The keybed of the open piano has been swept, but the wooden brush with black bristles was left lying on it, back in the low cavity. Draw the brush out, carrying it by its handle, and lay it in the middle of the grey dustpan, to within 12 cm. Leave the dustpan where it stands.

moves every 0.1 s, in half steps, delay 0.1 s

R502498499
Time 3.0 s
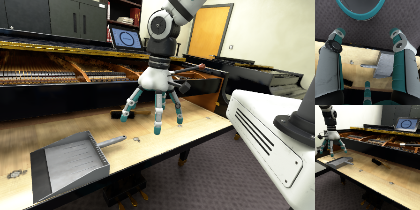C521 R501553370500600500401500511158t500410647i585472647m553573647r447573647l415472647e563414341

R504504512498502501500t500502501i497501501m498497501r502497501l503501501
R507512528494504501500t500508503i489504504m493490504r507490504l511504504
R511524548489506501500t500503500i497501500m498498500r502498500l503501500
R515534564487508502500t500505502i492503503m495493503r505493503l508503503
R517538574487510505500t500515503i478507504m486481504r514481504l522507504
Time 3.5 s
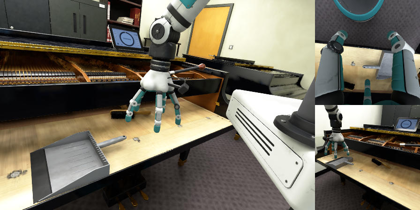C521 R503558380499600493401500516152t500415648i579474648m549567649r451567649l421474649e560418349

R520536575486510507500t500499498i502499498m501502498r499502498l498499498
R523536576487510509500t500498497i505498496m503504496r497504496l495498496
R522536574488510511500t500495496i510497495m507509495r493509495l490497495
R523536573486512512500t500502498i502499497m502502497r498502497l498499497
R526536570487512513500t500506500i497501499m499498499r501498499l503501499
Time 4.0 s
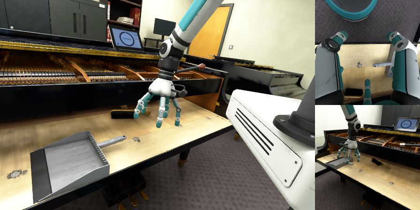C521 R508568401489597479404495526146t500419647i577475647m548566647r452566647l423475647e559428367

R528536569488512515500t500507500i496501500m497497500r502497500l504501500
R528534569488514517500t500506500i495502500m497496500r503496500l505502500
R529532566489514519500t500503500i495502500m497496500r503496500l505502500
R532530564490512521500i495502500m497496500r503496500l505502500
R534528563492512524500t500503500i495502500m497496500r503496500l505502500
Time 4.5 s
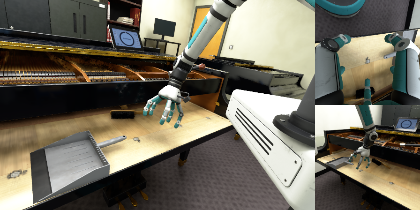C521 R515578420470591470409483539133t500426647i570477647m544560647r456560647l430477647e565440385

R536528562493510526500t500502500i495502500m497496500r503496500l505502500
R537526560496508527500t500505500i495502500m497496500r503496500l505502500
R539524559498506528500t500502500i495501500m497496500r503496500l505501500
R540522558499506530500t500505500i495501500m497496500r503496500l505501500
R540522556502506530500t500507500i495501500m497496500r503496500l505501500
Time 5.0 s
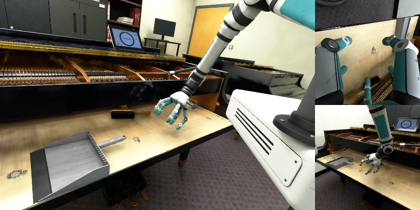C521 R524585437446578469420463546121t500431647i563479646m540555646r460555646l437479646e577454399

R538522557505508531500t500510500i495502500m497496500r503496500l505502500
R536522558505510533500t500508500i495502500m497496500r503496500l505502500
R532522563507512532500t500507500i495502500m497496500r503496500l505502500
R526524565506516530500t500505500i495502500m497496500r503496500l505502500
R520524566505522529500t500505500i495502500m497496500r503496500l505502500
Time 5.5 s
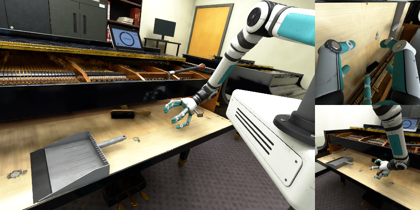C521 R532591455422559479439439551103t500442647i557482646m536549646r464549646l444482646e589472408

R512524568505526527500t500504500i495501500m497496500r503496500l505501500
R502522571504528525500t500504500i495501500m497496500r503496500l505501500
R493522571504530525500t500504500i495501500m497496500r503496500l505501500
R487518572505530522500t500504500i495502500m497496500r503496500l505502500
R482512572505532520500m497496500r503496500
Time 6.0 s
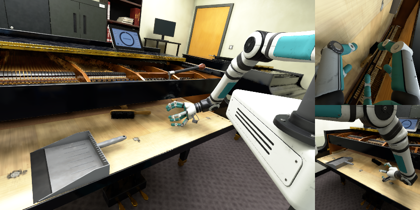C521 R532597476408539502470426560090t500449647i550484646m532544646r468544646l450484646e594493411

R478506572505532520500t500505499i494502499m496494499r504494499l506502499
R473504572505532520500t500513498i483505497m490485497r511485497l517505497
R473500567505532518500t500501500i499500500m500499500r500499500l501500500
R474496560504530516500t500496501i504499501r498502501l496499501
R477494547505526513500
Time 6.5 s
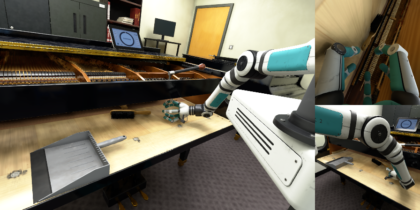C521 R525598496407523530501421561076t500454646i543486646m527537646r473537646l457486646e591508410

R481496534503520510500
R489496519501512506500
R495496507r500501500
hold
R499496498500502500500
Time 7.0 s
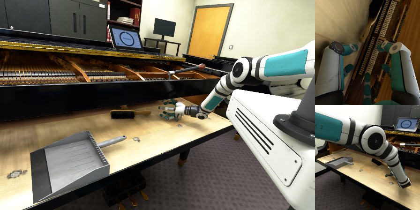C521 R523598502410518539510420560083t500450647i547485647m530540646r471540647l453485647e589512409

R501496497
hold
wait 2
R501496497
R501494497
hold
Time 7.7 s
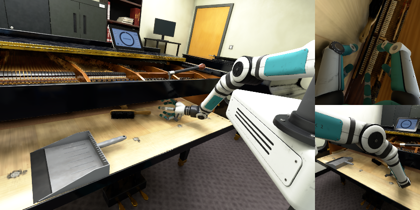C521 R522598502410518540511420560084t500450647i547485647m530540646r471540647l453485647e589511409

hold
R499496498
R486498503t500498500i502499500m501502500r498502500l498499500
R471498508501502502500r499501500
R461500511t500495500i505498500m503504500r497504500l495498500
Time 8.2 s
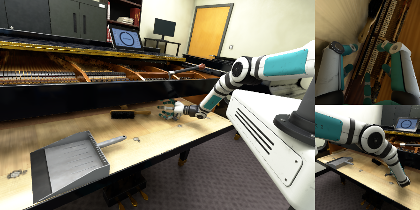C521 R519597503410517540511420559086t500449647i548484647m530541646r470541647l452484647e587513408

R457500513500504500500t500499500i501500500m501501500r499501500l499500500
R456498511t500496500i504499500m502503500r497504500l496499500
R456498506500504500500t500495500i505499500m503504500r497504500l495499500
R456500497499502498500
R457500490t500497500i503499500l497499500
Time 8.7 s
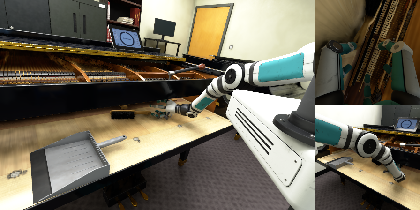C521 R506598505411518542512421560097t500443647i554483647m533545646r467546647l446483647e581519405

R455498487499500498500
R455500482498500496500
R460498482
R465498484499500498500t500502500i498500500m499499500r501499500l502500500
R480500488497500495500i497501500m498497500r502497500l503501500
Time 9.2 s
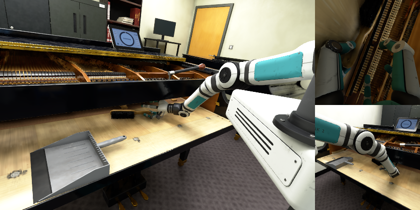C521 R495599502411520542510421560099t500442647i555482647m534546646r466546647l445482647e574517404

R494500492497500490500t500506499i492503499m495493499r505493499l508503499
R499502489496498488500t500510498i486504498m491488498r509488498l513504498
R502502486495496489500t500510498i488504498l512504498
R504500485495494491500t500512499i486504498m491488498r509488498l514504498
R502500486496494493500i491503499m495493499r505493499
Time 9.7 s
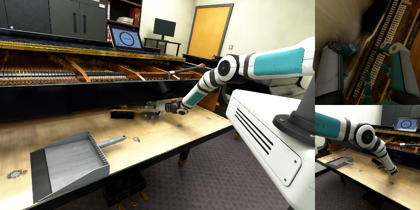C521 R494600499413530539501423564071t500454645i540487645m525534644r475534645l459487645e573510405

R502502486496496493500t500499502i505499502m503504502r497504502l496498502
R502500486497496495500t500497501i505498502m503505502r496505502l495498502
R504500485498496496500t500498501i506498502m503505502
R504500485498496496500i499500501m500499501r501499501l501500501
R504500485498496496500i499501500m500499500r501499500l501500500
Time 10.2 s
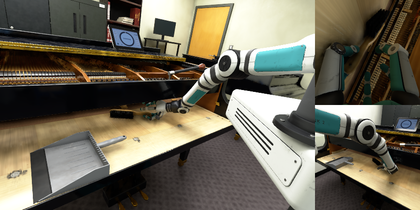C521 R494602495413535534495425565073t500455646i542486647m526536646r474536646l458486646e572507406

R503502483500496496500t500504500i493502499m496495499r504494499l507502499
R503502483500496496500t500502500i498501500m499499500r501499500l502501500
R501500484497496495500t500504500i496501500m498497500r503496500l504501500
R502500486497494495500t500504501i497501501m498497501r502497501l503501501
R502502486498494496500t500504500i496501500l504501500
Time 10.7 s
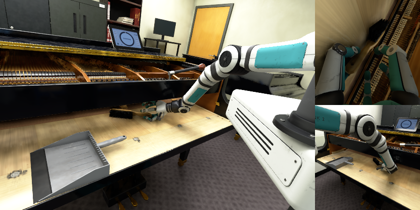C521 R494603491413540530489426566063t500460646i537488647m524532646r477531646l463488646e572503406

R502502486498496496500t500505500i495501500m497497500r503496500l504501500
R501502484497496495500t500505500i495502500m497496500r503496500l505501500
R501502484498496496500t500505500i495502500m497496500r503496500
R501500484499496498500t500505500i495502500m497496500r503496500l504500500
R501500484499496498500t500505500i495502500m497496500r503496500l505500500
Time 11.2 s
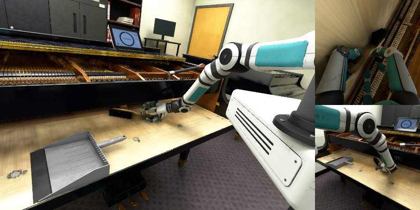C521 R494604487414543526484427567050t500467647i531490647m519527647r481526647l469491646e571501406

R501500484500496500500t500505500i495502500m497496500r503496500l504501500
R501500484500496500500t500505500i495501500m497496500r503496500l504501500
R502500486500496500500t500506500i495501500m497495500r503496500l505501500
Rt500508500i495501500m495493500r503496500l508502500
R503500496t500499500i495502500m497496500r503496500l500499500
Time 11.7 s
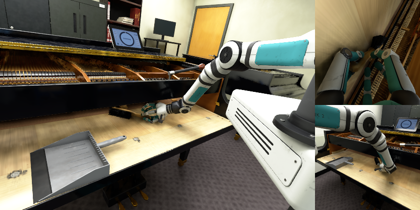C521 R494605484413544523481427566035t500474647i524492647m515521647r485521647l474493647e571500406

R503498496i495502500m497496500r503495500
Rt500497499i495502500m497496500r503495500
Rt500507498i496501498m497496498r502497498l507501498
Rt500512497i492503495m495493495r505494495l512503496
R503498496t500515495i488504492m492489492r508490492l518505493
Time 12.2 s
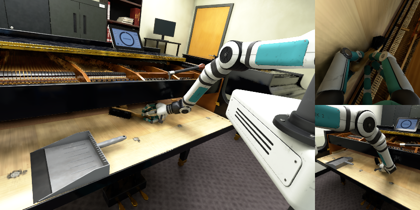C521 R494605484413544523481427566024t500476646i516495645m510514645r489514645l475495646e571500406

R510496488t500510496i492503495m495493495r505493495l514501494
R520496477t500506497i498500499m499498499r502496498l511497496
R530494462r501496498l510495497
R539496449t500506497i498501499m501501501l510494497
R545496442l511494496
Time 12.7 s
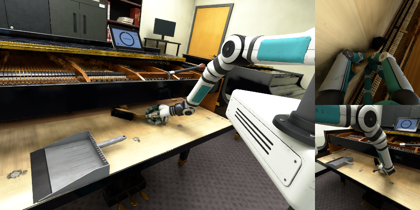C521 R501605476413544524481427566017t500478646i513496643m507509641r491513644l478498646e573493407

R546496436t500508496i496502497m499499499r502495497l512495495
R548496435t500509496i495502497m499498499r503494497l513495495
R551496436t500510495i494502497m498497498r503493496l515495494
R551496436
R549496437
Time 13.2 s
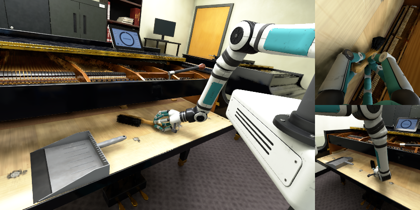C521 R514605459413544524481427566015t500478646i512497642m505508641r492512643l478497645e578482408

R544496440
R542498445
R533496459l515494494
R523498470t500508496i497501498r502495497l510499496
R512498483t500503499i499500499m500499500r501498499l504498499
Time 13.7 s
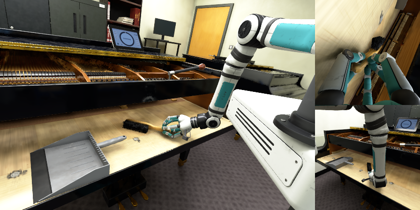C521 R524604446413544524481427566015t500478646i512497642m505508641r492512643l478497645e584478409

Rt500499500i501500500m500501500r500501500l499500500
Rm501501500
Rt500499500i501500500m501501500r499501500
Ri501500500m501501500r499501500l500499499
Rt500497499i503499500m502503500r498503500l498498499
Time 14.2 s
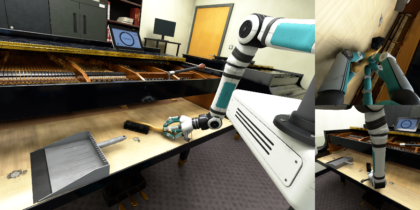C521 R525604446413544523481427566019t500475647i514496643m506510641r491514643l475497646e584477409

Rt500493500i510497502m507509503r494507502l494495500
Rt500492499i513495503m509512504r493509502l493493500
Rt500495500i512496503m509511504r494508502l495494501
Rt500499500i508497502m507508503r496506502l498497501
Rm504505502l501499501
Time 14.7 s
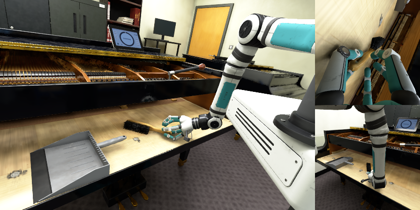C521 R525604446413544523481427566042t500468646i527492645m516522645r484523646l469491646e584477409

Ri503499501r498502501
Rt500501500
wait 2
R498480501496496497500i501499500m501501500r500501500
R493462504491492496500t500499500m501502500r499501500l499499500
R487450506484490490500i501499500
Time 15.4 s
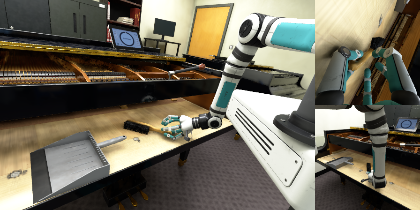C521 R524602446413545521479429567045t500469646i530491646m518525646r482525647l470490647e584473408

R486446507478490484500t500498500i502499500m501502500r499502500l498499500
R486450507477494480500
R487464505475496477500t500498500m502501500r499502500l498500500
R487476502478498473500i501500500
R488486499481502471500t500498500i502500500m501501500r499501500l498500500
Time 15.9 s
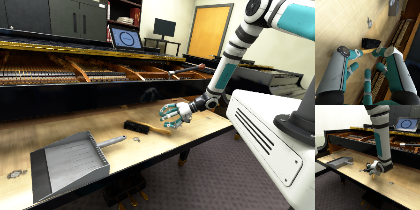C521 R520591447422563504464450578050t500467646i532490646m519527646r481527647l468490647e580458402

R488494495481504471500r499501500
R489498492483504471500t500498500i502499500m501502500r499501500l498499500
R490500494485506470500r499501500
R490502494486510469500
R491504496488512468500
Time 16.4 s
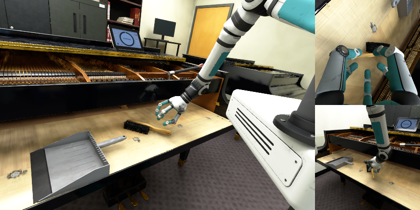C521 R518591446443582495457475587055t500464646i534489646m521529646r479528647l466489647e572453397

R492506497491512469500
R495508503495514469500
R498510505500514469500
R503510510507514470500
R505510513510512470500
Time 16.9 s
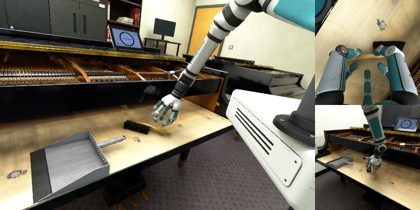C521 R517594447469595497463491592055t500464646i534489646m521529646r479529647l466489647e564453393

R502506513509508478500
R503506510508504485500
hold
hold
hold
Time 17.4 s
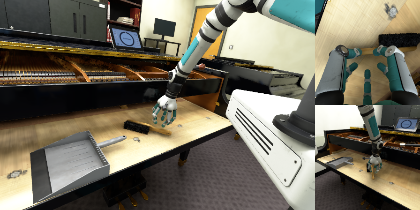C521 R517596450483598504466490594055t500464646i534489646m521529646r479529647l466489647e560455392

R502498499
R502500499
R504512496
R506524495
R504534496500498500500
R502538499t500501500i499501500m499499500r501499500l502501500
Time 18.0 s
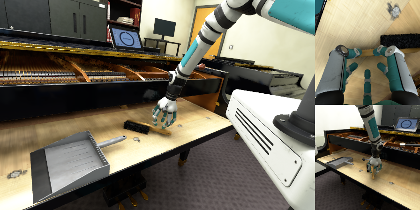C521 R518600450483599504466490594055t500464646i534489646m521529646r479529647l466489647e560458394

R502536499t500502499i497501499m498498499r502497499l504501499
R503528496t500511496i484505494m490487494r510486493l517505493
R501514497t500502500i498501500m499499500r501499500l502501500
Rt500506498i492503497m495493497r505493497l509503497
Rt500505498i491504496m497494497r504494497l508501497
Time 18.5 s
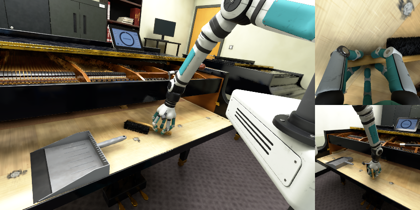C521 R518608449483599504465490593041t500470645i527490645m516523644r484522644l474492644e559463395

Rt500509496i487505494m493489495r508489494l514503494
R502498499t500518491i474509484m486479486r515480485l525506485
Rt500527483i464513472m481470475r519474476l534507474
Ri466514473m486472478r515479480l531502477
Rt500527483i469518474m489474479r513481484l528496482
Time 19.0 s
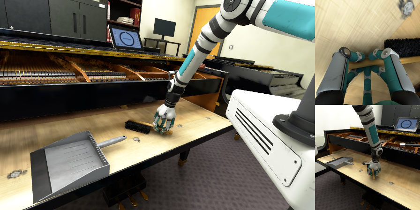C521 R518608449483599504465490593015t500477642i516488640m503514637r495508635l485502638e559463395

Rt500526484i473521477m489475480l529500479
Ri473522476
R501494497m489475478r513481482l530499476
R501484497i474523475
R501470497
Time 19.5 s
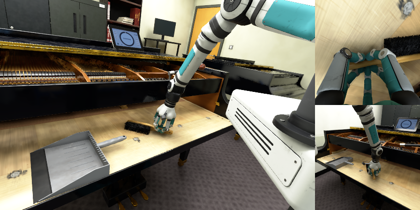C521 R518608449483599504466490593015t500478642i514487641m503514639r495509636l486503639e559462395

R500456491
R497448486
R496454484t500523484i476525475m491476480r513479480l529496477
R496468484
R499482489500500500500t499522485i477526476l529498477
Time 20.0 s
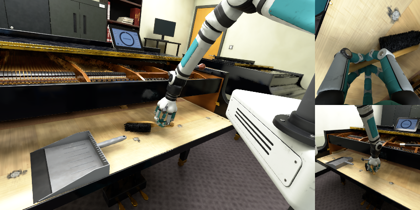C521 R517597447483598505466490593014t500479642i512486640m501513637r495509637l486504639e560453391

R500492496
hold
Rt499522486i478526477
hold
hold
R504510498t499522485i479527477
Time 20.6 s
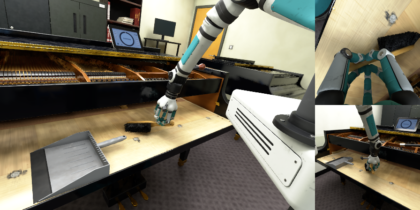C521 R517596446483599504465490593014t500479642i512486640m502514638r495509637l486504639e560452391

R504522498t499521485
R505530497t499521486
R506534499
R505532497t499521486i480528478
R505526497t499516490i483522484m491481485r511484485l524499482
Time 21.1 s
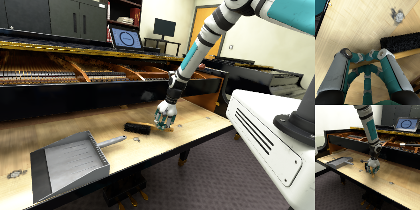C521 R518604446483598504466490593014t500479642i512486640m502514638r494509637l486504639e559458393

R505514497t500506497i493506496m497493496r504494496l509500495
Rt500499500i500499500m500500501r501500500l501500500
R501498497i501500500r500501500l500500499
Rt500500499i502500500m500500499l501500499
Rt500500499i502500500r499502500l501500498
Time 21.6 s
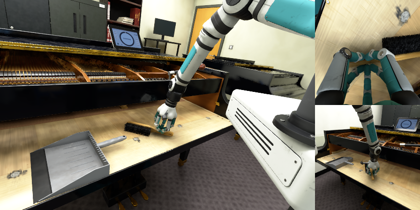C521 R518606446483598504466490593018t500476643i513486641m504516640r494509638l482503641e559460394

R502498499t500498500i504499501m500501499r498503501l500499499
Rt500492501i512500503m506506502r493510504l493495502
Rt500488503i514502504m510509505r490514507l489491504
Rt500489503i514503504m512509506r490515507l488491505
Rt500495502i510503503m510507505r492511505l491491504
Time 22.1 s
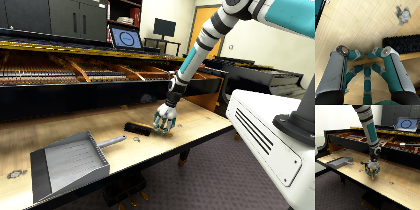C521 R518606446483599504465490593042t500466645i526487644m512524643r485521643l473496644e558460394

Ri507502502m507504503r495507503l494494502
Rt500501501l497495501
Rm503502501r498502501
hold
hold
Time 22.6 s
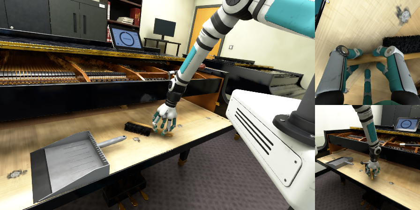C521 R518606446483599504465490593053t500465647i532489646m520528646r480527646l467490646e558460394

R502504499500500496500
R502508499498498492500t500502500m499499500r501499500l501500500
R502510499497498490500t500503499i498501499m498497499r502498499l503501499
R503510501497500490500t500509497i490504496m493490496r507491496l511504496
R504506500498500492500t500501500i501500500m500499500r500500501l500500501
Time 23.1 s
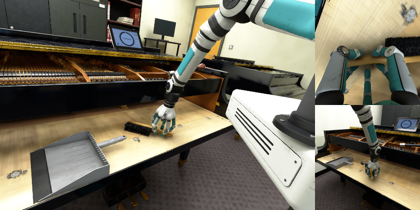C521 R519609446490600502464494593046t500468646i530490645m518525646r482525645l470490645e557463394

Rt500505499i495502499m497495498r503495498l505502498
Rt500496501i504499502m504504502r497504502l495497502
Rt500499501m501501501r499501501l499499501
Rt500498501m499499502r501499502l501500502
Rt500499501m498498501
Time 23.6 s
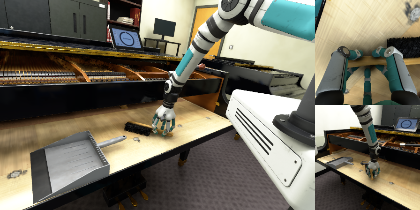C521 R519609446492600502464495593046t500468647i531490646m518525646r482525646l470491646e556464394

Rt500499500m498497500r503497500l504501500
Rm497496500r503496500l506501500
Rm497496500r503496500l506501500
Rm497496500r503496500l505502500
Rm497496500r503495500l506502500
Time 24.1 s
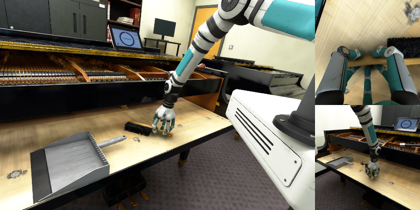C521 R519609446492600502464495593038t500467647i532490646m514520647r486519647l477492647e556464394

Rm497496500r503495500l506502500
Rm497495500r503495500l506502500
Rm497495500r503495500l507502499
Rm497495499r503495499l507502499
Rm497494499r504495499l507501499
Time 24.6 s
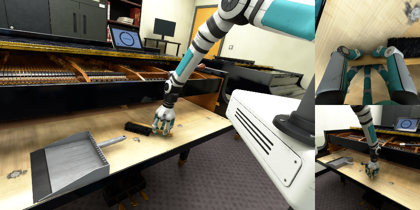C521 R519609446492600502464495593029t500467647i532490646m510515647r490513647l484496647e556464394

Rm497494499r504496500l506501499
Rm497495499r503496500l506501499
Rm497495499r503496500l507501499
Rm497494499r503495500l507501499
Rm497494499r504494501l508502500
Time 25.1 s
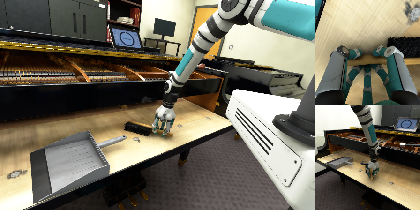C521 R519609446492600502464495593023t500466647i532489646m507511648r494509648l488497648e556464394

Rm496494499r504493501l509502501
Rm495492501r504494500
Rt500509497i491504497m491487494r509487491l516505491
Rt500523489i472510485m481473473r521471470l534511470
Rt500535479i457515470m473464449r528461448l546515448
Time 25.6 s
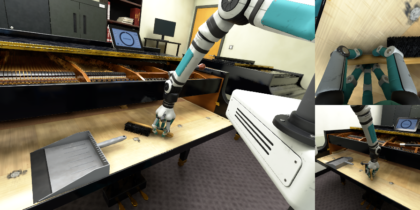C521 R519609446492600502464495593017t500467647i531488646m506507650r496506650l492497650e556464394

Rt500537477i456517466m472463445r528460444l547516443
Ri462522470m471464448r527460448l547515447
Ri471528475m470464450r525460450l546512449
Rt500531481i473531475r522462453l547506450
Ri473532474m470465451l547505450
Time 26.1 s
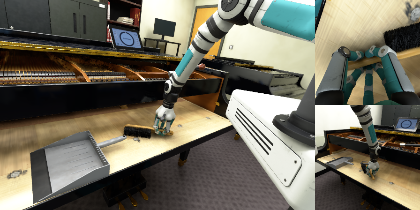C521 R519609446492600502464495593013t500472644i518479642m509505647r503504646l495501647e556464394

Ri473533474l547504450
R502494499i473535473
R502480499t499531480i473536473l547503450
R501466497t499531480i474537472r521462452l547502450
R501452493t499531480i474538472l547500451
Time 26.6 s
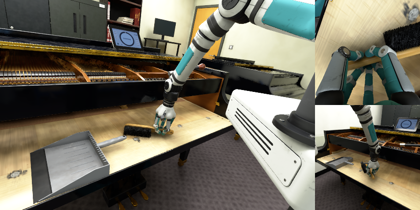C521 R519606446492600502464495593013t500471645i518479642m509505647r503503646l495500647e557461393

R501444488
R501448488t499531481i475540472l547499451
R501460488t499531481i475541471l547498451
R501478493t499531480i475542471l548497451
R501490497t499531481l548495451
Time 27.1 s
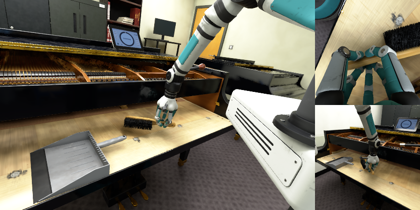C521 R519595444492600502464495593013t500471645i518479642m509505647r503503646l495500647e558452389

Rt499531481
Rt499531480l548494450
R500498496t498531480
R488496490500506500500t498531480l549493449
R471492483499512498500t498532479
R452488471499520494500t498532479l549492449
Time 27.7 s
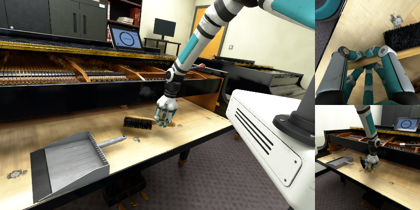C521 R517594443493600502467495594013t500471645i518479642m509505647r503503646l495500647e556452388

R440486461500528491500t498532479l549491448
R433486455501532493500t498532479l549490448
R430486455504534494500t498532479
R431486452504534494500t498533478
R432484449505534493500t498533478l550488447
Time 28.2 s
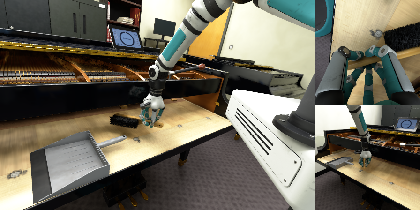C521 R500591432502600504494496600013t500471645i518479642m509505647r503503646l495500647e545452379

R431484447506534495500t498533478
R429486444508534498500t498533478
R430488437508534498500t498533478
R428488433508534498500t498533478
R428490429509532500500t498533478m470466452l550487447
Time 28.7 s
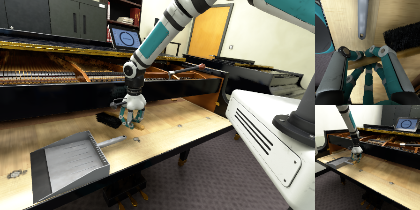C521 R480588416509599509526489596013t500471645i518479642m509505647r503503646l495500647e534455367

R433492424508532503500t498533478
R436492422508532503500t497533478
R437496420508532503500t497533478
R442500415508532503500t497533478
R446502415508532503500t497533477
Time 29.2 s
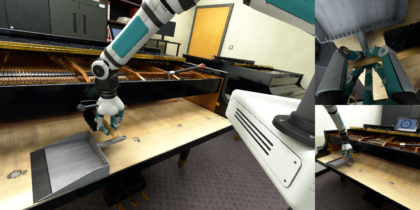C521 R461587395512598514554482582013t500471645i518479642m509505647r503503646l495500647e525459354

R448504414508532503500t497533478
R451508411509534504500t497533478
R452510410510534506500t497533478
R453514412510532506500t497533477
R454518413509532509500t497533477
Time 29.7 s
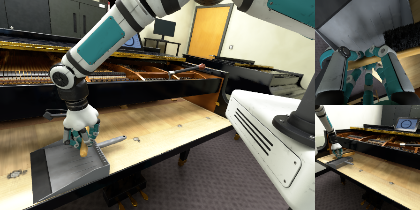C521 R447590371514597518577478559013t500471645i518478642m509505647r503503646l495500647e517468340

R454522418510532511500t497533478
R457528428506530513500t497533478
R461534441502528513500t497533478
R469536462497526513500t497533478
R478536479493524513500t497533477
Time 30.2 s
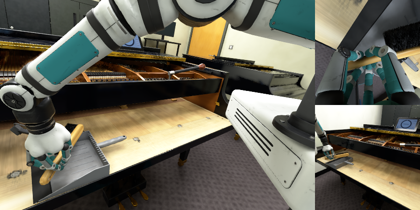C521 R435598351511598519593483533013t500471645i518478642m509505647r503503646l495500647e513481331

R485528492491518509500t497533478
R491522500490514507500t497533478
R496518504492512506500t497533478
R497514508493510504500t498526484i474533475m475471466r518469466l546496455
R500506504496504502500t499510496i488510494m490489491r507488491l518497490
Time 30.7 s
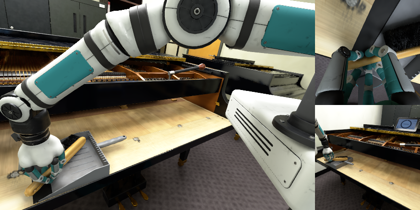C521 R431606349506599510598492519013t500471645i518478642m509505647r503503646l495500647e513489334

R501500502t500499500i500500501m500499500r500500499l499500499
R502496499501496502500i501500500m501500500r499501499
Rt500500499m500500499r499501498l500499498
R500496500500494500500t500501499i501502499m499499498r499501498l501499498
R501498502500490500500t500499499i502501499m500500498r498502499l500498498
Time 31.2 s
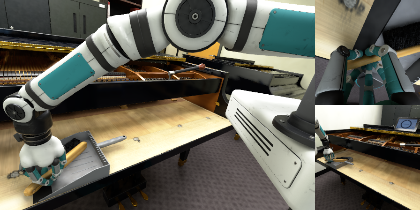C521 R431607350506599509598493520019t500468645i520476643m512508648r502505645l490500648e513489334

R501498502500490500500t500493500i509501501m502505498r493507500l494496498
R501498502500488500500t500487501i517505503m505511499r488513502l487493498
R501498502500488500500t500483501i523504504m507515499r485517502l483492499
R501498502500490500500t500491501i515506503m507516500r485516502l483494501
R501498502500490500500t500498500i507505501m506513500r488514501l485495501
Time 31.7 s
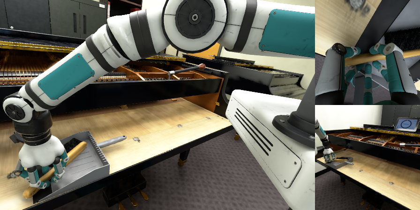C521 R430607350505599509595492530046t500454646i538481646m517519646r489518646l478493645e513489334

R503498501500492500500t500503501i500505501r491510501l490497501
R503498501500494500500t500503500i498503500
Rt500503500i497502500
R502498499500498500500t500503500i497502500
Rt500503500i497502500
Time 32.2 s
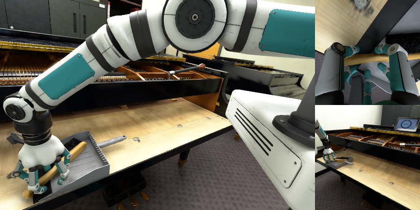C521 R430607350505599510593492536062t500456646i540487646m522530646r479530647l465489647e513489334

Rt500503500i497501500
Rt500503500i497501500
Rt500503500
Rt500503500
R503498501t500503500
R504498503
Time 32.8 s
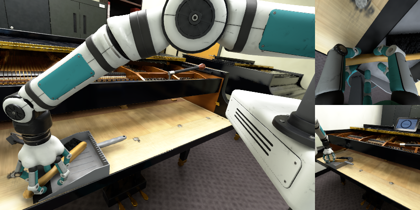C521 R430607350505599510593492536059t500462646i536488646m522530647r479530647l465489647e513489334

Ri499500500
hold
hold
R502484499t500498500i501500500m501502500r499502500l498499500
R502468499
R502452499
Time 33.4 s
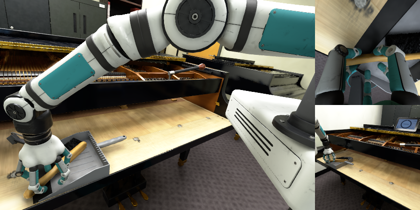C521 R430605350504599510593492536059t500462646i536488646m522530647r478531647l465488647e513486334

R505442497t500499500i502500500m501501500r499501500l498499500
R507432492
R509426487t500498500i502499500m501501500r499501500l498500500
R512424485500500500500m501501500r499501500
R512428485l499500500
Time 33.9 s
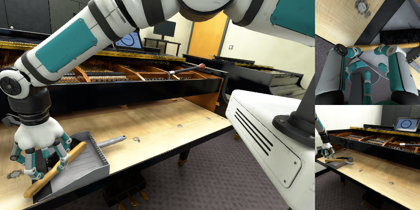C521 R431587348504599510593493536063t500460646i538488647m523532647r477532647l462488647e516469332

R510444488
R507462492
R505480497
hold
hold
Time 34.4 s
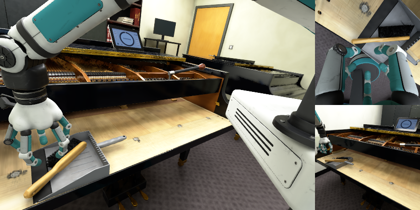C521 R433577346504599510593493536065t500459646i539487647m524533647r476533647l461488647e518461331

hold
hold
hold
hold
hold
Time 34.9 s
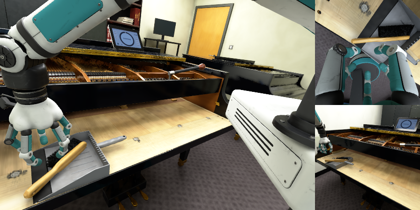C521 R433577346504599510593492536065t500459646i539487647m524533647r476533647l461488647e518461331

hold
hold
hold
hold
hold
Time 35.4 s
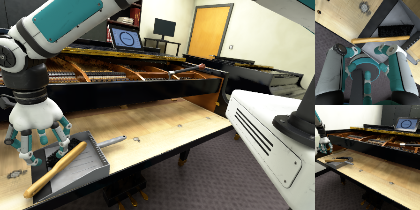C521 R433577346504599510593492536065t500459646i539487647m524533647r476533647l461488647e518461331

done
